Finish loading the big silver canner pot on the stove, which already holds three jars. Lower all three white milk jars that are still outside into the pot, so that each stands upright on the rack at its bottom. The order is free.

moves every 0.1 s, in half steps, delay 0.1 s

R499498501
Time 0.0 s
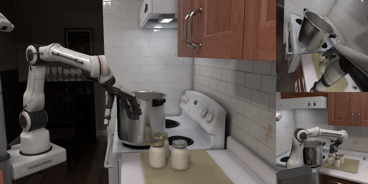C508 R477578538499600501567500574136t521485675i530648677m506649678r482650673l460647646e376501569

hold
Ri501500500m501500500r500485502l500497502
Ri503500500m502500500r501441491l502469509
Rm503500500r502417458l509424494
Ri502501500r503433425l510416454
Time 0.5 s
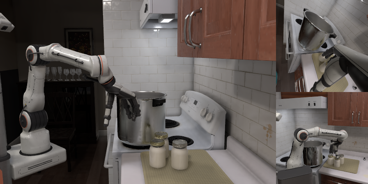C508 R477578538499600501567500574136t521485675i532648677m507649678r483604669l462624654e376501569

Rr502471437l506449436
Rl501487453
Rr501500493l500501482
Ri501499500r500500497l501501493
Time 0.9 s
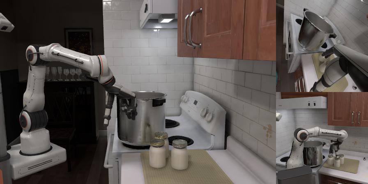C508 R477578538499600501567500574136t521484675i533648677m509649678r486557596l469554589e376501569

R511498502t500506502i501494501m500494500l501501495
R533494503499502499500t500511501i500490500m500488500
R557492504497504497500t500511501i500494499m500488500
R574490503494506495500t500511500i500496498m500488500
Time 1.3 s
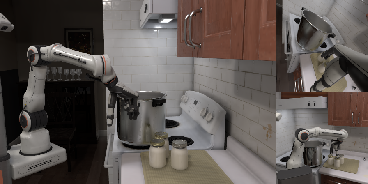C508 R482578538499600500568500574124t522493677i533636680m509640678r486557594l470555585e378502568

R588488503494510492500t500511500i500493499m500488500
R595488504493512490500t500511500i500489500m500489500
R601490504491512489500t500506500i500497500m500498500r500501499
R602494505490512488500t500520500i500491500m500491499r500501496l501501497
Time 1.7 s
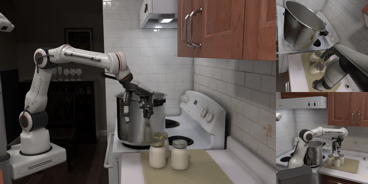C508 R504576538504600495573501568098t522507677i533627678m509626678r486557594l470555585e390507564

R602498505490514488500t499500500i501500500m500499500r501500500l501500500
R601504507490514488500t500514499i500491500m500491499r500500499l500500499
R598514504490512488500t500492500i500501500m500503501r500500502l500500502
R596524505490512488500t500494500l500500501
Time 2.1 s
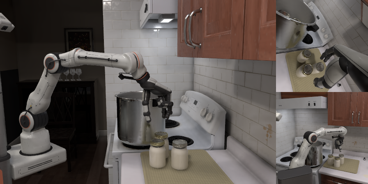C508 R527577538508599487580501560081t521518677i534620678m509620677r486557592l470556584e403513563

R589538504488512489500
R579552503490510490500m500501500
R561560502493508490500
R540562502
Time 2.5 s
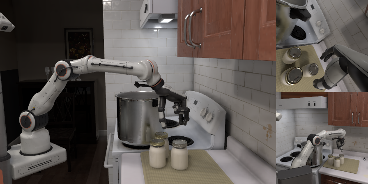C508 R544588538511597480584501554093t521509677i534624678m509624678r486557594l470555585e414522562

R516552501497502494500
R504542501
R499524501
hold
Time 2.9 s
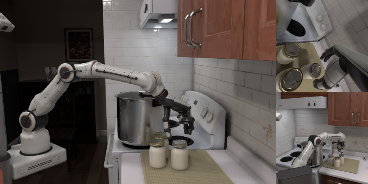C508 R547598539513597479585500553093t521509677i534624678m509624678r486557594l470555585e415523563

hold
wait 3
R497496500
hold
hold
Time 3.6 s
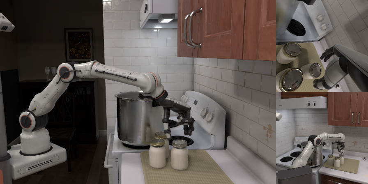C508 R547598539513597479585500553093t521509677i534624678m509624678r486557594l470555585e415523563

hold
R496510499t500502500i500497500m500497500
R496522499t500504500i500496500m500495500
R496532499i500496500m500495500
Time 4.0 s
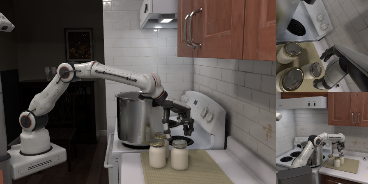C508 R547600538513597479585500553089t521511677i534621678m509621678r486557594l470555585e415523562

R497532500t500503500i500496500m500495500
R497524500t500503500i500496500m500495500
R497514500t500503500i500496500m500495500
R497506500t500503500i500495500m500494500
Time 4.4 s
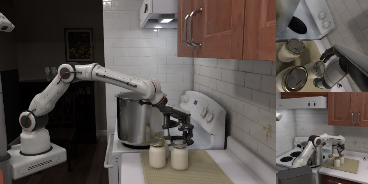C508 R546606538513597479585500553080t521515677i534616678m509615678r486557594l470555585e416524562

Rt500503500i500495500m500494500
Rt500504500i500495500m500499500
Rt500504500i500495500
Rt500504500i500495500
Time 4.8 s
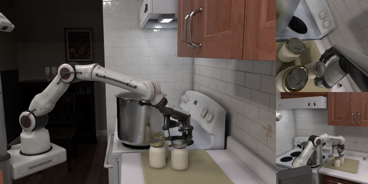C508 R546606538513597479585500553071t521519677i534610678m509612678r486557594l470555585e416524562

Rt500504500i500499500
Rt500505500
Rt500505500
Rt500505500
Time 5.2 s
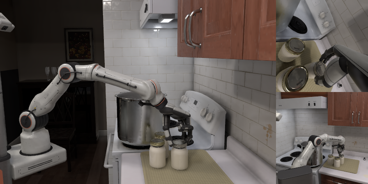C508 R546606538513597479585500553066t521524677i534610678m509613678r486557594l470555585e416524562

Rt500507499i500494499m500495499r500500499
Rt502523496i499486498m500486497r500501496l501501497
Rt503538490i498478496m500479494r500500496l501501496
Rt503542488i498477496m500479494r500500496
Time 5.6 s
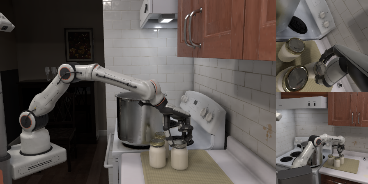C508 R546606538513597479585500553062t522526677i534608678m509610678r486558590l470556582e416524562

Rt503543487i498476495m499477493r500500496l501501496
Rr500500496
Rr500501496l500501497
Rr500501496l500501497
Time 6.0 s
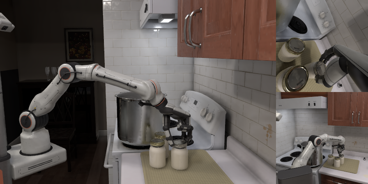C508 R546606538513597479585500553061t521527676i534608678m508610678r486557586l470557578e416524562

hold
R497494500r499501496l500501497
R497480500
R499462501r499501497l500501497
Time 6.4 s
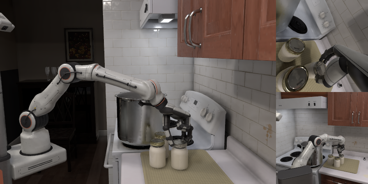C508 R546606538513597479585500553061t521527676i535608678m508610678r486559581l469559574e416524562

R499438501
R496416504r500502499
R496398510499504499500
R498390514500508500500
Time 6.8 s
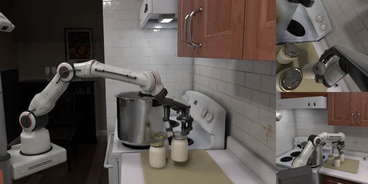C508 R546593538513597479585500553060t522527676i535607678m508610678r486560580l469559572e414522563

R494386521500512500500
R487388526500516500500
R476392535500518500500
R464398538500518500500
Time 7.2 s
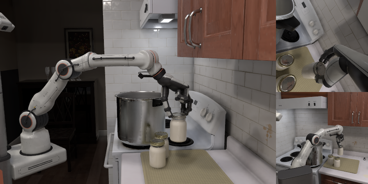C508 R544567544510597478591500542060t522527676i535607678m508610678r486560580l469559572e410518567

R454402537499520499500
R447406536500522500500
R442408536500522500500
R439412542500522500500
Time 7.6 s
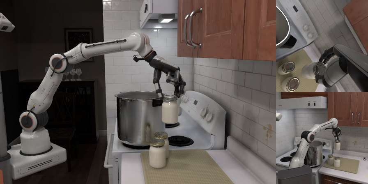C508 R535550551507597476596500529060t522527676i535607678m508610678r486560580l469559572e403512572

R436416547499524501500
R435422552499524501500
R437430559499524501500
R434436567500526503500
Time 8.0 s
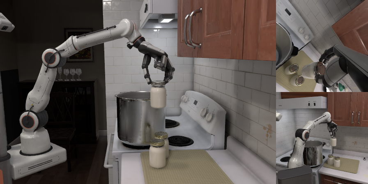C508 R522533561504597475599499511060t522527676i535607678m508610678r486560580l469559572e391505578

R437446578500526503500
R440456584499524501500
R445468591499522501500
R446478595500522503500
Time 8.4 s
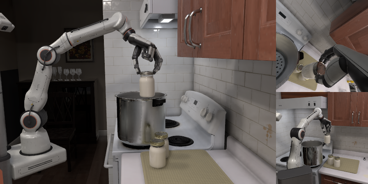C508 R508523580499597475599499489060t522527676i535607678m508610678r486560580l469559572e381502585

R449488598500522503500
R452498601500522503500
R455510600500520503500
R461524597500516503500
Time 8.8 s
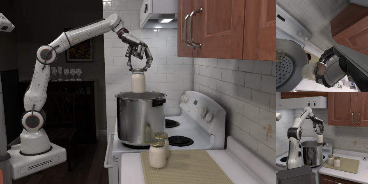C508 R497522601495597476596498473060t522527676i535607678m508610678r486560580l469559572e378501590

R466542586502514504500t503542488i496477495m501477494
R471558572502512504500
R480566547500510503500
R488562524
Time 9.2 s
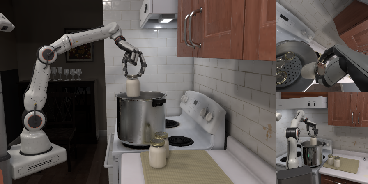C508 R491532616492597477593499464060t522527676i535606678m509610678r486560580l469559572e377501592

R495552509500502503500
R496534502
R499516499
hold
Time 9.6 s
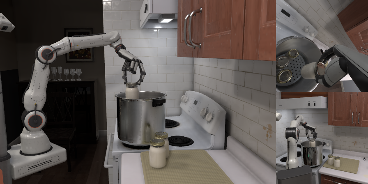C508 R491543618490597476593500462060t522527676i534606678m509610678r486560580l469559572e375501592

hold
hold
hold
hold
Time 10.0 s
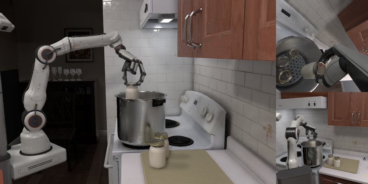C508 R491543618490597476593500463060t522527676i534606678m509610678r486560580l469559572e375501592

hold
hold
R491514495
R487536491
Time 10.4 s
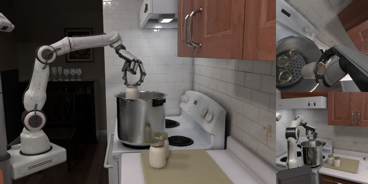C508 R491544618491597476593500463060t522527676i534606678m509610678r486560580l469559572e375501592

R483556489
R481566488
R486578492
R493586496
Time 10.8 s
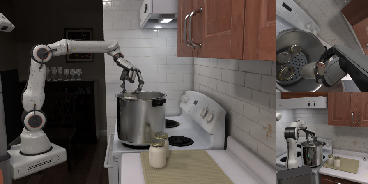C508 R487560616490597476593500463060t522527676i534606678m509610678r486560580l469559572e370500589

R499586499
R499582499
R499576499501500499500
R497568500
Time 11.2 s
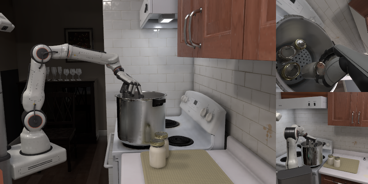C508 R487580615490597476593500463060t522527676i534606678m509610678r486560580l469559572e371500590

R497558500
R497546500
R499536499
R499528499
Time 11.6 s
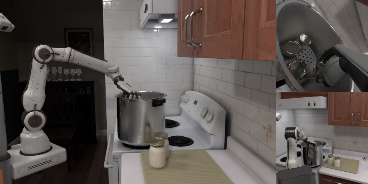C508 R487592615491597477593500463060t522527676i534606678m509610678r486560580l469559572e373500591

R499520499
R497516500
R497514500
R499510499
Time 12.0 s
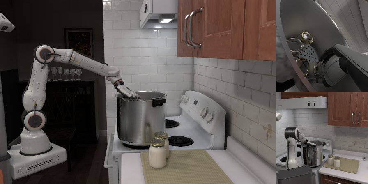C508 R487596615491597477593500463060t522527676i534606678m509610678r486560580l469559572e374500591

R499504499
hold
hold
hold
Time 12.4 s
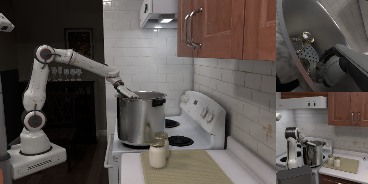C508 R487597616491597477593500463060t521527676i534606678m509610678r486560580l469559572e374500591

R497504497t502522496i498488498m500488497
Rt501500500i500499500m500499500
Rt500499500i500501500m500501500
Rt500499500i500502500m500502500
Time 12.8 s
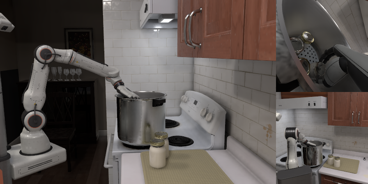C508 R487597616491597477593500463064t522525677i535608678m509611678r486560580l469559572e374501591

Rt500499500i500502500m500502500
Rt500498500i500502500m500502500
Rt500490500i499508500m500507500r500500504l501498504
R499498499t500487500i499513500m500512500r500498505l500498504
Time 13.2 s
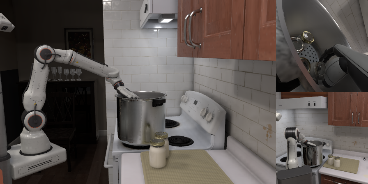C508 R487597615491597477593500463071t522521677i534612678m509615678r486560581l469559573e374501591

Rt500487500i499513500m500513500r500496506l501497508
R499492499t500493500i500507500m500506500r500498508l500499505
R499478499m500500499l500500504
R499458499r500501505l501500502
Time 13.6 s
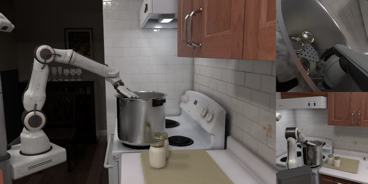C508 R487596615491597477593500463095t521509677i534624678m509626678r486557589l469556580e374500591

R501440499m500498500r500500503l501500502
R507422496l501500502
R515406490r500500502l500500502
R522400485500498500500r500500501
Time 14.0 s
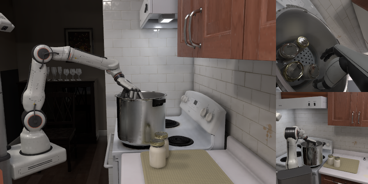C508 R489579615491597477593500463094t521508677i534624678m509624678r486557593l470556583e371500590

R529400481499494501500l500499501
R537402472499490501500l501499501
R543412460500488500500
R546422445499486499500
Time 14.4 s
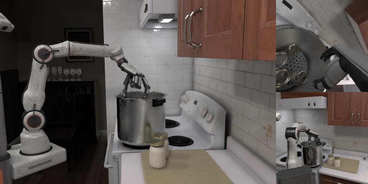C508 R497559609492597476595501469094t521508677i534624678m509624678r486557594l470555585e374500589

R547436429499482499500
R548460416499480499500
R547480407499478499500
R542500402499478499500
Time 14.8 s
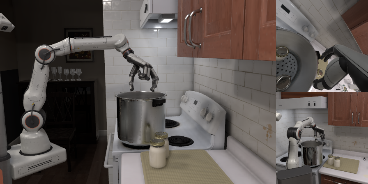C508 R508549592495597475599501484094t521508677i534624678m509624678r486557594l470555585e378501587

R538516401500478497500
R532530401498478496500
R529542404498478496500
R524554410499478499500
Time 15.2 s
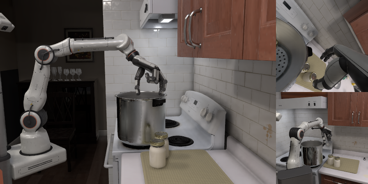C508 R516555571500596474600501501094t521508677i534624678m509624678r486557594l470555585e380501582

R520564414499478499500
R515574423500478497500
R511586430500480497500
R506592438499482499500
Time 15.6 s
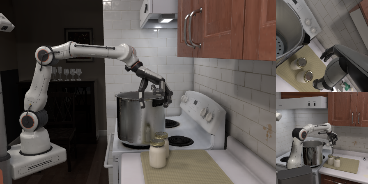C508 R520570554504596474598501518094t521508677i534624678m509624678r486557594l470555585e384503577

R503596448499484499500
R500592459499488499500
R498582473500492497500
R498568484500494497500
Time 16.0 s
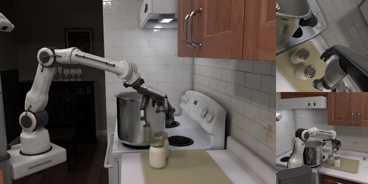C508 R521589544507596474596500528094t521508677i534624678m509624678r486557594l470555585e388505573

R497550494
R497532500
hold
hold
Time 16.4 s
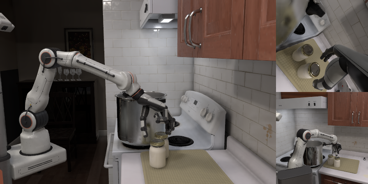C508 R521597543508596474596500529094t521508677i534624678m509624678r486557594l470555585e390505573

hold
hold
hold
hold
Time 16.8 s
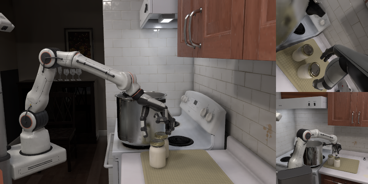C508 R521597543508596474596500529094t521508677i534624678m509624678r486557594l470555585e390505573

R497498503
hold
R497498503
hold
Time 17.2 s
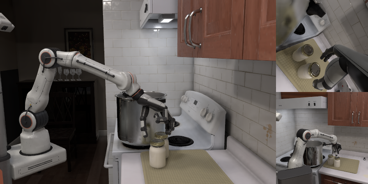C508 R521597544508596474596500529094t521508677i534624678m509624678r486557594l470555585e390505573

hold
R497512503t500502500i500498500m500498500
R497526503t500505500i500495500m500495500
R497536503m500495500
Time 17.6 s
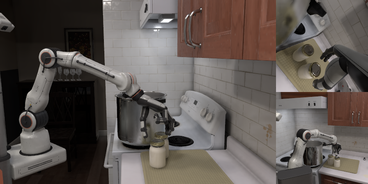C508 R521600544508596474596500529090t522510677i534622678m509622678r486557594l470555585e391505573

R496536502t500504500i500495500m500495500
R496530502t500504500i500495500m500495500
R497518500t500504500i500495500m500495500
R499508501t500504500i500495500m500495500
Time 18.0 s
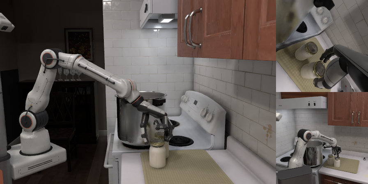C508 R521607544508596474596500529078t522516677i534615678m509615678r486557594l470555585e392506572

Rt500504500i500495500m500495500
Rt500504500i500495500m500495500
R497498500t500504500i500495500m500495500
Rt500504500i500495500m501500500
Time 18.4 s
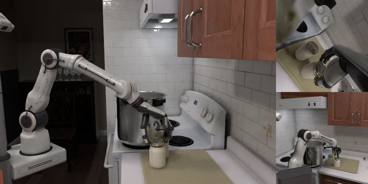C508 R521607544508596474596500529069t522520677i534610678m509610678r486557594l470555585e393506572

Rt499504500i500494500m500501500
Rt500508499i499496499m500495498r500500499l500500499
Rt501524496i498488498m499486497r500500496l500501497
Rt503539491i498481496m499480495l501500496
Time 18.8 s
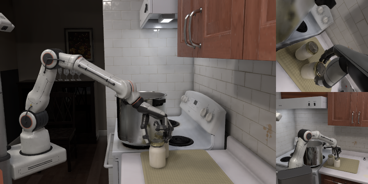C508 R521607544508596474596500529064t521523677i534607678m509609678r486557592l470556583e392506572

Rt504543489i498478495m500479494r500500496l501501496
Rt504544489i498476495m500477494r500500496l501501496
Rr500500496
Rr500501496l500501497
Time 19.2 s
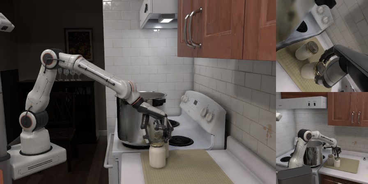C508 R521607544508596474596500529062t522524677i534606678m509608678r486557588l470557578e393506572

Rr500501496l500501497
hold
Rt504544488r499501496l500501497
R497496500
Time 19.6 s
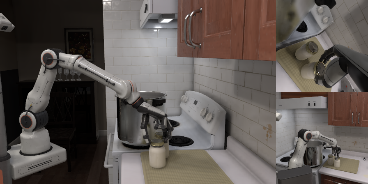C508 R521607544508596474596500529062t522524677i534606678m509608678r486558583l470558575e392506572

R497482500
R499466501r500502498l500501499
R499440501
R494418503
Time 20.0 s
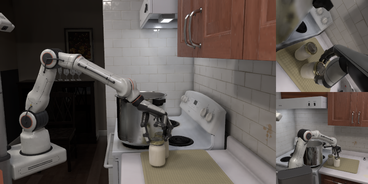C508 R521603544508596474596500529062t523524677i534606678m509608678r486560580l469559573e392506572

R490404505500498500500
R489396506
R486392509499494501500
R482388513500492500500
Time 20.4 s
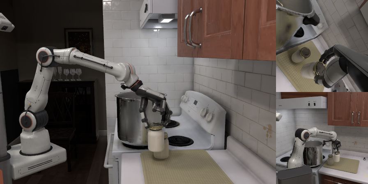C508 R519581545509596474595500531062t523524677i534606678m509608678r486560580l469560572e385503574

R477392519500490500500t501544488r499501499
R475394523500490500500
R476394532500488500500
R477398542501488501500
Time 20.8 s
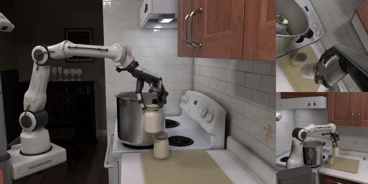C508 R515559550511596475592499538062t523524677i534606678m509608678r485561579l469560572e379501576

R478402550501488501500
R479406554499486501500
R481406561499486501500
R482412568501486501500
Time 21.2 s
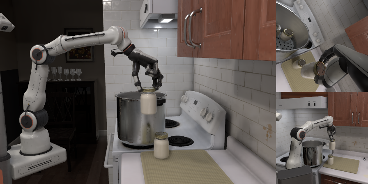C508 R511539561513596475588500547062t523524677i534606678m509608678r485561579l469560572e377501578

R483418574501486501500
R484426578500486500500
R486434588500486500500
R487446595501486501500
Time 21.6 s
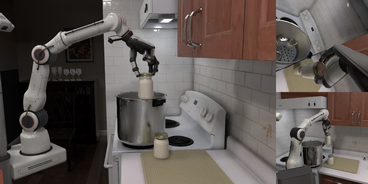C508 R508525575515596476584500555062t523524677i534606678m509608678r485561579l469560572e378501579

R492466602503486500500
R496484603503488500500
R496506598501490499500
R497528585500490500500
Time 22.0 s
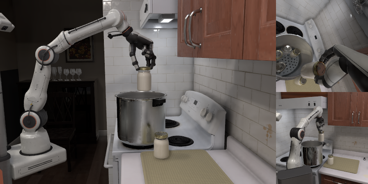C508 R508520597517596478578500562062t523524677i534606678m509608678r485561579l469560572e381502582

R498552567501490499500
R497566547503492500500
R497568524
R498564511501496499500
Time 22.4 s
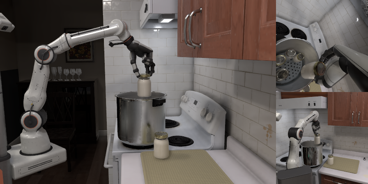C508 R508535611518596479574501567062t523524677i534606678m509608678r485561579l469560572e377501585

R497548503
R497532500
R496512499
hold
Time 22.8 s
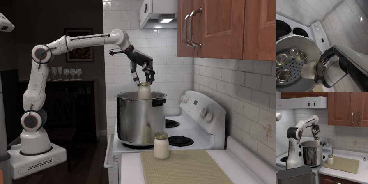C508 R508544612518596480573500568062t523524677i534606678m509608678r485561579l469560572e375500584

hold
hold
hold
Rt500544488m500477493
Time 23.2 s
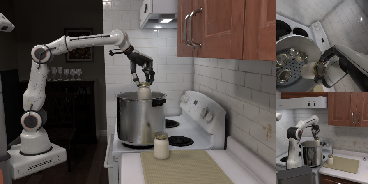C508 R508544612519596480573500568062t523524677i534606678m509608678r485561579l469560572e374500584

hold
R497494497
hold
hold
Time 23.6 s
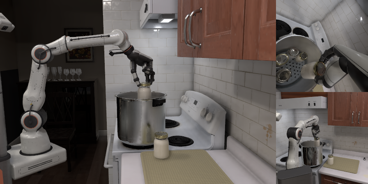C508 R508544611519596480573500568062t521524677i535606678m509608678r485561579l469560572e374500584

hold
hold
hold
Rt503544488
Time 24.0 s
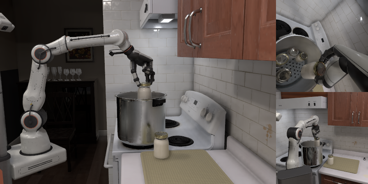C508 R508544611519596480573500568062t521524677i535606678m509608678r485561579l469560572e374500584

R497506497
R497524492
R500548486
R502562480
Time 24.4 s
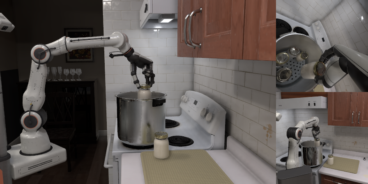C508 R508548610519596480573500568062t521524677i535606678m509608678r485561579l469560572e374500584

R502576483
R500582492
R497584497
R496584499
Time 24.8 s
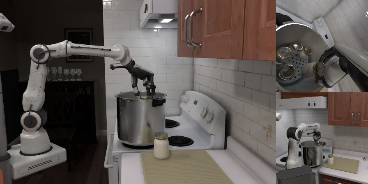C508 R509566607518596480573500568062t521524677i535606678m509608678r485561579l469560572e373500584

R497580500
R497574500
R497564500
R496554499
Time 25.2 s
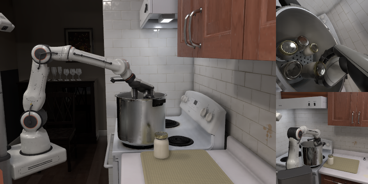C508 R509585607518596480573500568062t521524677i535606678m509608678r485561579l469560572e375500584

R497538500
R497530500
R497524500t504544488
R497520500
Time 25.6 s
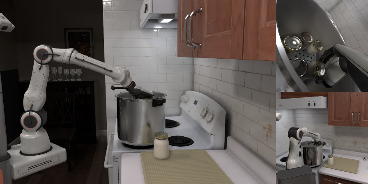C508 R509595607518596480573500568062t522524677i535606678m509608678r485561579l469560572e378501584

R497514500
R497510500
R497506500
hold
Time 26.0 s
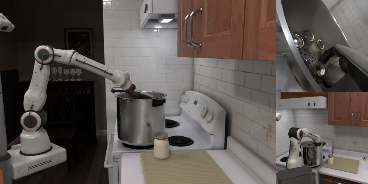C508 R509598607519596480573500568062t522524677i535606678m509608678r485561579l469560572e379501584

hold
R496504499t501523496i498488498m500488497
Rt500499500i500499500m500499500
R499502499i500501500m500501500
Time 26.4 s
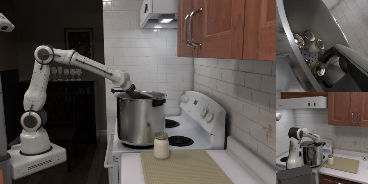C508 R509598607519596480573500568064t522523677i535606678m509608678r485561579l469560572e378501584

R499502499t500499500i500502500m500502500
Rt500499500i500502500m500502500
Rt500499500i500503500m500502500
Rt500493500i499508500m500507500r500498505l501497503
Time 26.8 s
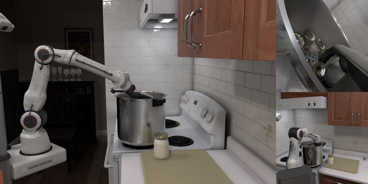C508 R509598607519596480573500568068t522520677i535609678m509611679r485561579l469560572e379501584

Rt500490500i499512500m500512500l500498504
Rt500489500i499512500m500512500r501496506l501497508
R497492500m500507499r500499508l501499505
R497478500t500497500
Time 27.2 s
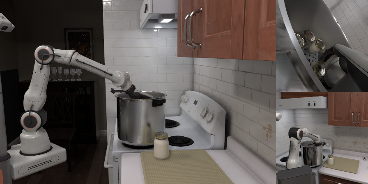C508 R509598607519596480573500568092t522510677i534622678m509623679r486557586l469556579e379501584

R499460501r500501505l501500502
R500440503t499501500r500500503l500500502
R504420504r500500503l500500502
R507408507l500500502
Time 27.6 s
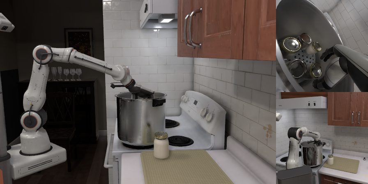C508 R509586608519596480573500568094t521509677i534624678m509624678r486557593l469556582e376500584

R514398508501502501500r500500501l501500502
R521396506503504503500
R528398496504508504500l501499501
R533408482507510507500
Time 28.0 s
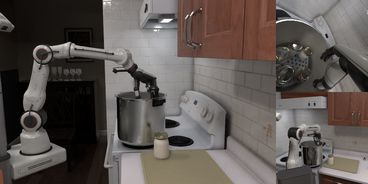C508 R514564609517597481575500566094t521509677i534624678m509625678r486557594l470556584e379501584

R541420462509512508500
R548440440512514508500
R551462422513516509500
R552484406513518509500
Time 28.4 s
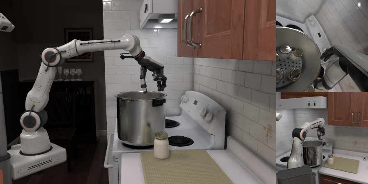C508 R523550597508599488582500558094t521509677i534624678m509625678r486557594l470555585e393506582

R548506402514520508500
R541524404514520508500
R528544411514518508500
R516566427516518507500
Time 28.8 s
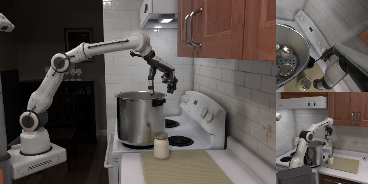C508 R532555578500600499589501546094t521509677i534624678m509625678r486557594l470555585e405513574

R500582448514518505500
R486594465513518504500
R481600477513516504500
R478602485513516504500
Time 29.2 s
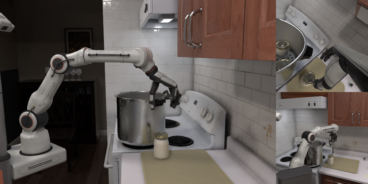C508 R531575570496599511594500534094t521509677i534624678m509625678r486557594l470555585e403512571

R480596492509512503500
R486580495504508501500
R491562497503504500500
R496546499
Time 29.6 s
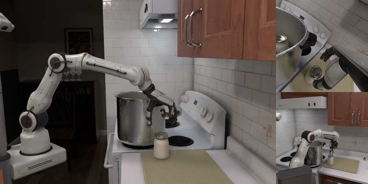C508 R528592568495599516596500527094t521509677i534624678m509625678r486557594l470555585e402511570

R497528500
R497512503
hold
hold
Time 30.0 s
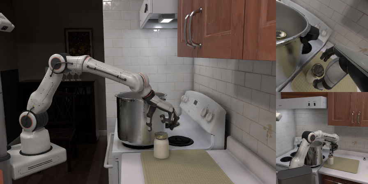C508 R528598569495599517596500527094t521509677i534624678m509625678r486557594l470555585e403512570

hold
hold
hold
hold
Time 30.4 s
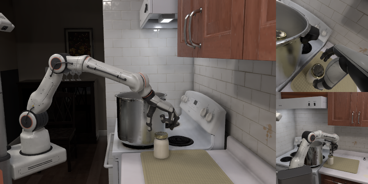C508 R528598569495599516596500527094t521509677i534624678m509625678r486557594l470555585e403512570

R497496503
hold
hold
hold
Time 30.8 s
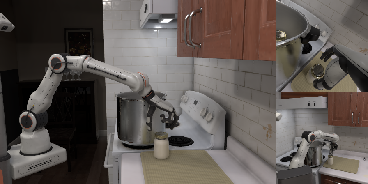C508 R528597569495599516596500527094t521509677i534624678m509625678r486557594l470555585e403512570

R500512500t500505500i500496500m499495500
R503526500
R503538500i500496500m500495500
R501536501t500504500i500496500m500495500
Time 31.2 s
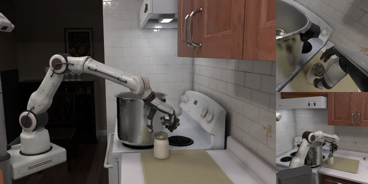C508 R529601569495599516596500527086t521513677i534620678m509620678r486557594l470555585e404513570

R499528501500502500500t500504500i500495500m500495500
R496518502t500504500i500495500m500495500
R497508500t500504500i500495500m500495500
Rt500504500i500495500m500495500
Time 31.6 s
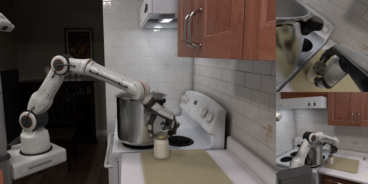C508 R529607569495599516596500527076t521517677i534614678m509614678r486557594l470555585e406514569

Rt500504500i500495500m500495500
Rt500504500i500495500m500495500
Rt500504500i500495500m500495500
Rt500501500i500499500m501500500
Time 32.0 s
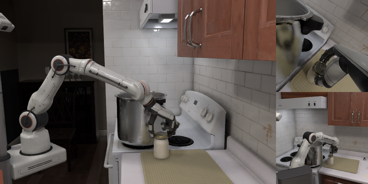C508 R529607569495599516596500527066t521521677i534609678m509608678r486557594l470555585e406514569

Rt501516498i499493499m500494498r500500497l500501498
Rt502533493i499485497m499486496r500500496l501500496
Rt504544489i498478496m499480494r500500496l501501496
Rt504542489i498478495r500500496l501501496
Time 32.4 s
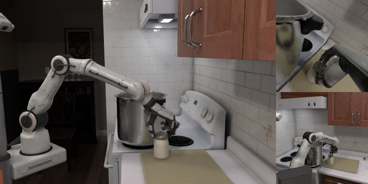C508 R529608569495599516596500526062t521525676i534608678m509607677r486557590l470556581e406514569

Rt504543489i498475495m500477494r500500496l501501496
Rr500500496
Rt504544488m499478494r500501496l500501497
Ri497477495r500501496l500501497
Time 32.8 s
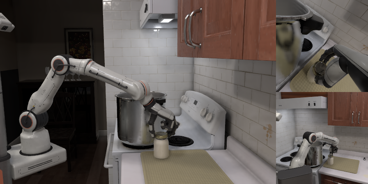C508 R529607569495599516596500526061t521524677i534607678m509606678r486557585l470557577e406514569

R497494503
R496482502r499501496l500501497
R497464500
R496438499
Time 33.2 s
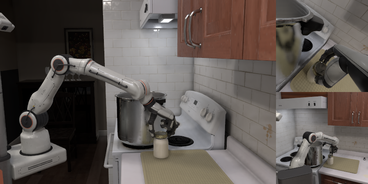C508 R529606569495599516596501527061t521524677i534607678m508606678r486558581l469558573e405514569

R493414496r500502499l500501499
R486398492
R480390489500504500500
R473388488500506500500r499502499
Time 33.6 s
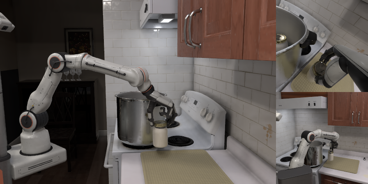C508 R526586567496599516597500525061t521524677i534607678m508606678r486560580l469560572e399510570

R468388487500506500500
R467390485501508501500
R466390487501510501500
R464390491500510500500
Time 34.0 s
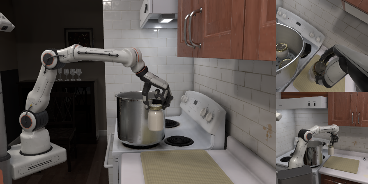C508 R520563564497599517598500519061t521524677i534607678m508606678r485561579l469560572e391506572

R465390497500510500500
R465388505501510501500
R467390518501510501500
R470394535500512500500
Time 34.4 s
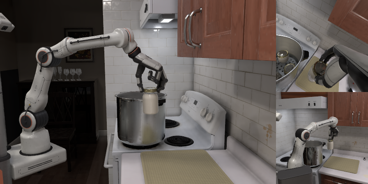C508 R513540565499598518599499511061t521524677i534607678m508606678r485561579l469560572e385503574

R471402552499512501500
R475418570499510501500
R480434586500510500500
R485452601501512501500
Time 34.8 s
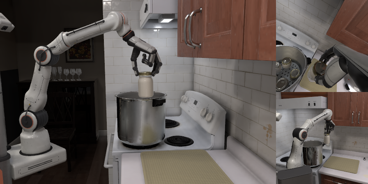C508 R509523579500599517600500502061t521524677i534607678m508606678r485561579l469560572e381502578

R485468607501510501500
R486490608500510500500
R485504607501510499500
R485520607503508500500
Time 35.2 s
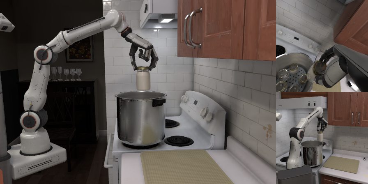C508 R506521603501599517600500493061t520524677i534607678m508606678r485561579l469560572e377501583

R486532599503508500500
R487546590501508499500
R487554581501506499500
R491560560
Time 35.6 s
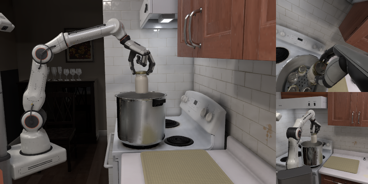C508 R504532623502599517599500487061t521524677i534607678m508606678r485561579l469560572e373500586

R493560534501502501500
R496550513
R497532500
R497512497501500499500
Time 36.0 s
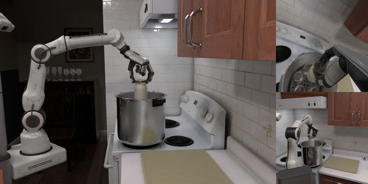C508 R503544628502599517599501486061t521524677i534607678m508606678r485561579l469560572e371500586

Rt506544488
hold
hold
hold
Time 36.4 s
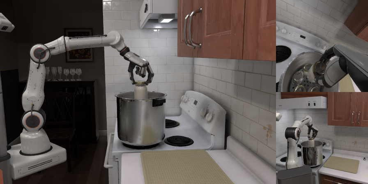C508 R503544628502598517599500486061t522524677i534607678m508606678r485561579l469560572e371499586

hold
R497494497
R498494496
hold
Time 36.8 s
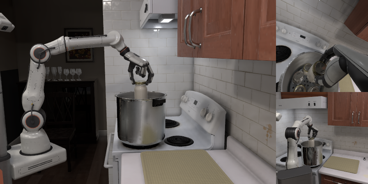C508 R503544628502598517599500486061t522524677i534607678m508606678r485561579l469560572e371499586

R497494497
hold
hold
hold
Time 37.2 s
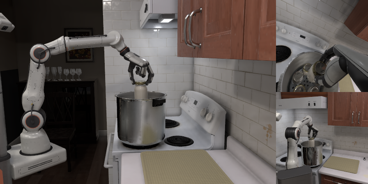C508 R503544627502598517599500486061t522524677i534607678m508606678r485561579l469560572e371499586

R497514497
R498538496
R498562496
R500568494
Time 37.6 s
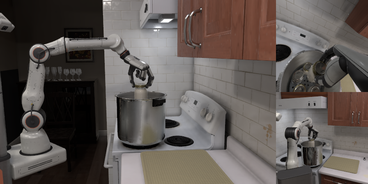C508 R503551627502598517599500486061t522524677i534607678m508606678r485561579l469560572e370499586

R498572496
R499570499
R499564499
R497556497t504545488m500479493
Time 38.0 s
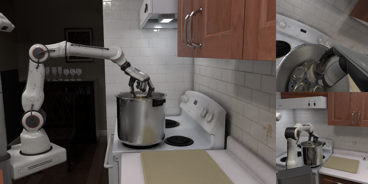C508 R504569627502598517599500486061t522524677i534607678m508606678r485561579l469560572e370499586

R497554497
R497556500
R497556500
R497556500
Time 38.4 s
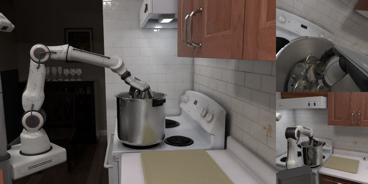C508 R504581627502598517599500486061t522524677i534607678m509606678r485561579l469560572e371500586

R497548497
R497542497
R499534499
R499530499
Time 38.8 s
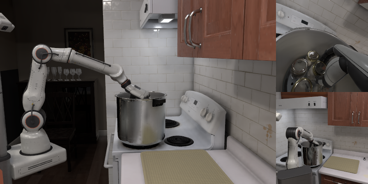C508 R504592627502598517599500486061t522524677i534607678m509606678r485561579l469560572e373500587

R499520499
R496516499
R496512499
R499510499
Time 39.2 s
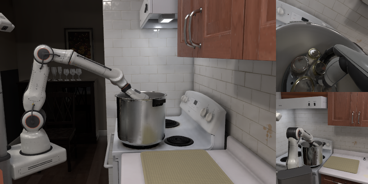C508 R504598627502598517599500486061t522524677i534607678m509606678r485561579l469560572e375500587

R499504499
hold
hold
hold
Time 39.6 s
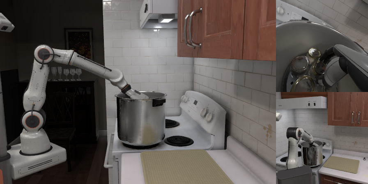C508 R504599627502598517599500486061t522524677i534607678m509606678r485561579l469560572e375500588

R499506499t501523496i499488498m500489497
Rt499500500i500499500m500499500
Rt500499500i500501500m500501500
R496504499t500499500i500502500m500501500
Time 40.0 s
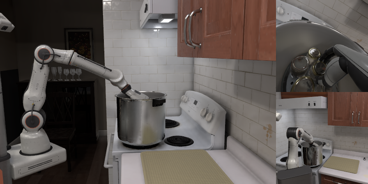C508 R504599627502598517599500486065t522522677i534609678m509607678r485561579l469560572e376501588

Rt500499500i500502500m500502500
Rt500498500i500502500m500502500
Rt500494500i500507500m500507500r500498505l501498505
Rt500496500i500506500l500498504
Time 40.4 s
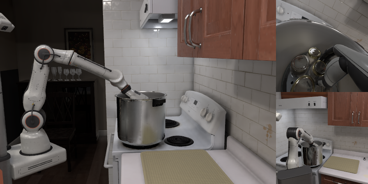C508 R504599627502598517599500486072t522519677i534613678m509611678r485560581l469559573e376500588

Rt500499500i500502500m500503500r500497509l501497508
Ri500498500r500499506l500499505
R499490499t500501500r500500505l500500504
R499474499r500500503l501500502
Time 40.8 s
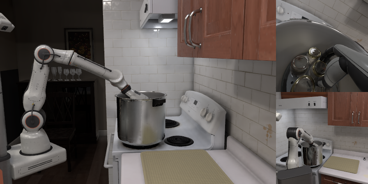C508 R504599627502598517599500486075t522518677i534614678m509614678r486558589l469557581e375500588

R499454499r500500503l501500502
R496438499l501500502
R493420499r500499502l501500502
R491404497
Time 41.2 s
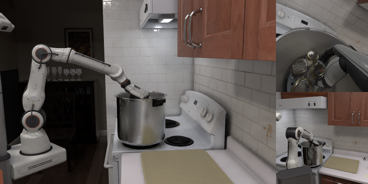C508 R503586627503598517599500486075t522518677i534614678m509614678r486558593l469556583e371500586

R487398496l501499501
R483394495
R480396495
R479394496
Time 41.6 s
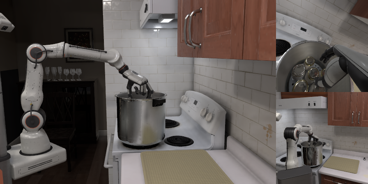C508 R500564626503598518599500486075t522518677i534614678m509614678r486557594l470555584e365499585

R477404495
R477412495
R480428495
R486444495
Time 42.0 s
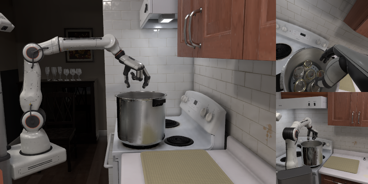C508 R496547625503598518599499486075t522518677i534614678m509614678r486557594l470555584e363499584

R491464497
hold
hold
hold
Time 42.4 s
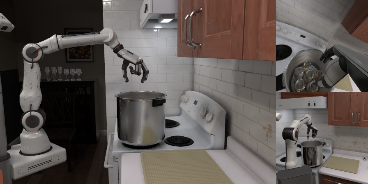C508 R495541625503598517599500486075t522518677i534614678m509614678r486557594l470555584e362499584

hold
R499498499
hold
hold
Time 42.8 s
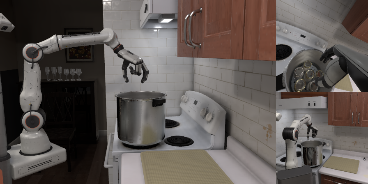C508 R495541624502598517599500486075t522518677i534614678m509614678r486557594l470555584e362499584

hold
hold
hold
hold
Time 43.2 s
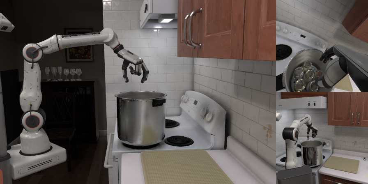C508 R495541624502598517599500486075t522518677i534614678m509614678r486557594l470555584e362499584

hold
hold
hold
hold
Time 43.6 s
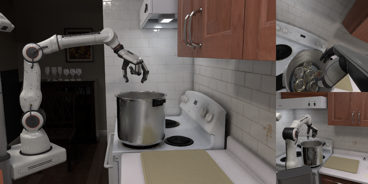C508 R495541624502598517599500486075t522518677i534614678m509614678r486557594l470555584e362499584

hold
hold
hold
hold
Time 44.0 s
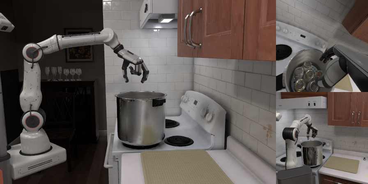C508 R495541624502598517599500486075t522518677i534614678m509614678r486557594l470555584e362499584

done
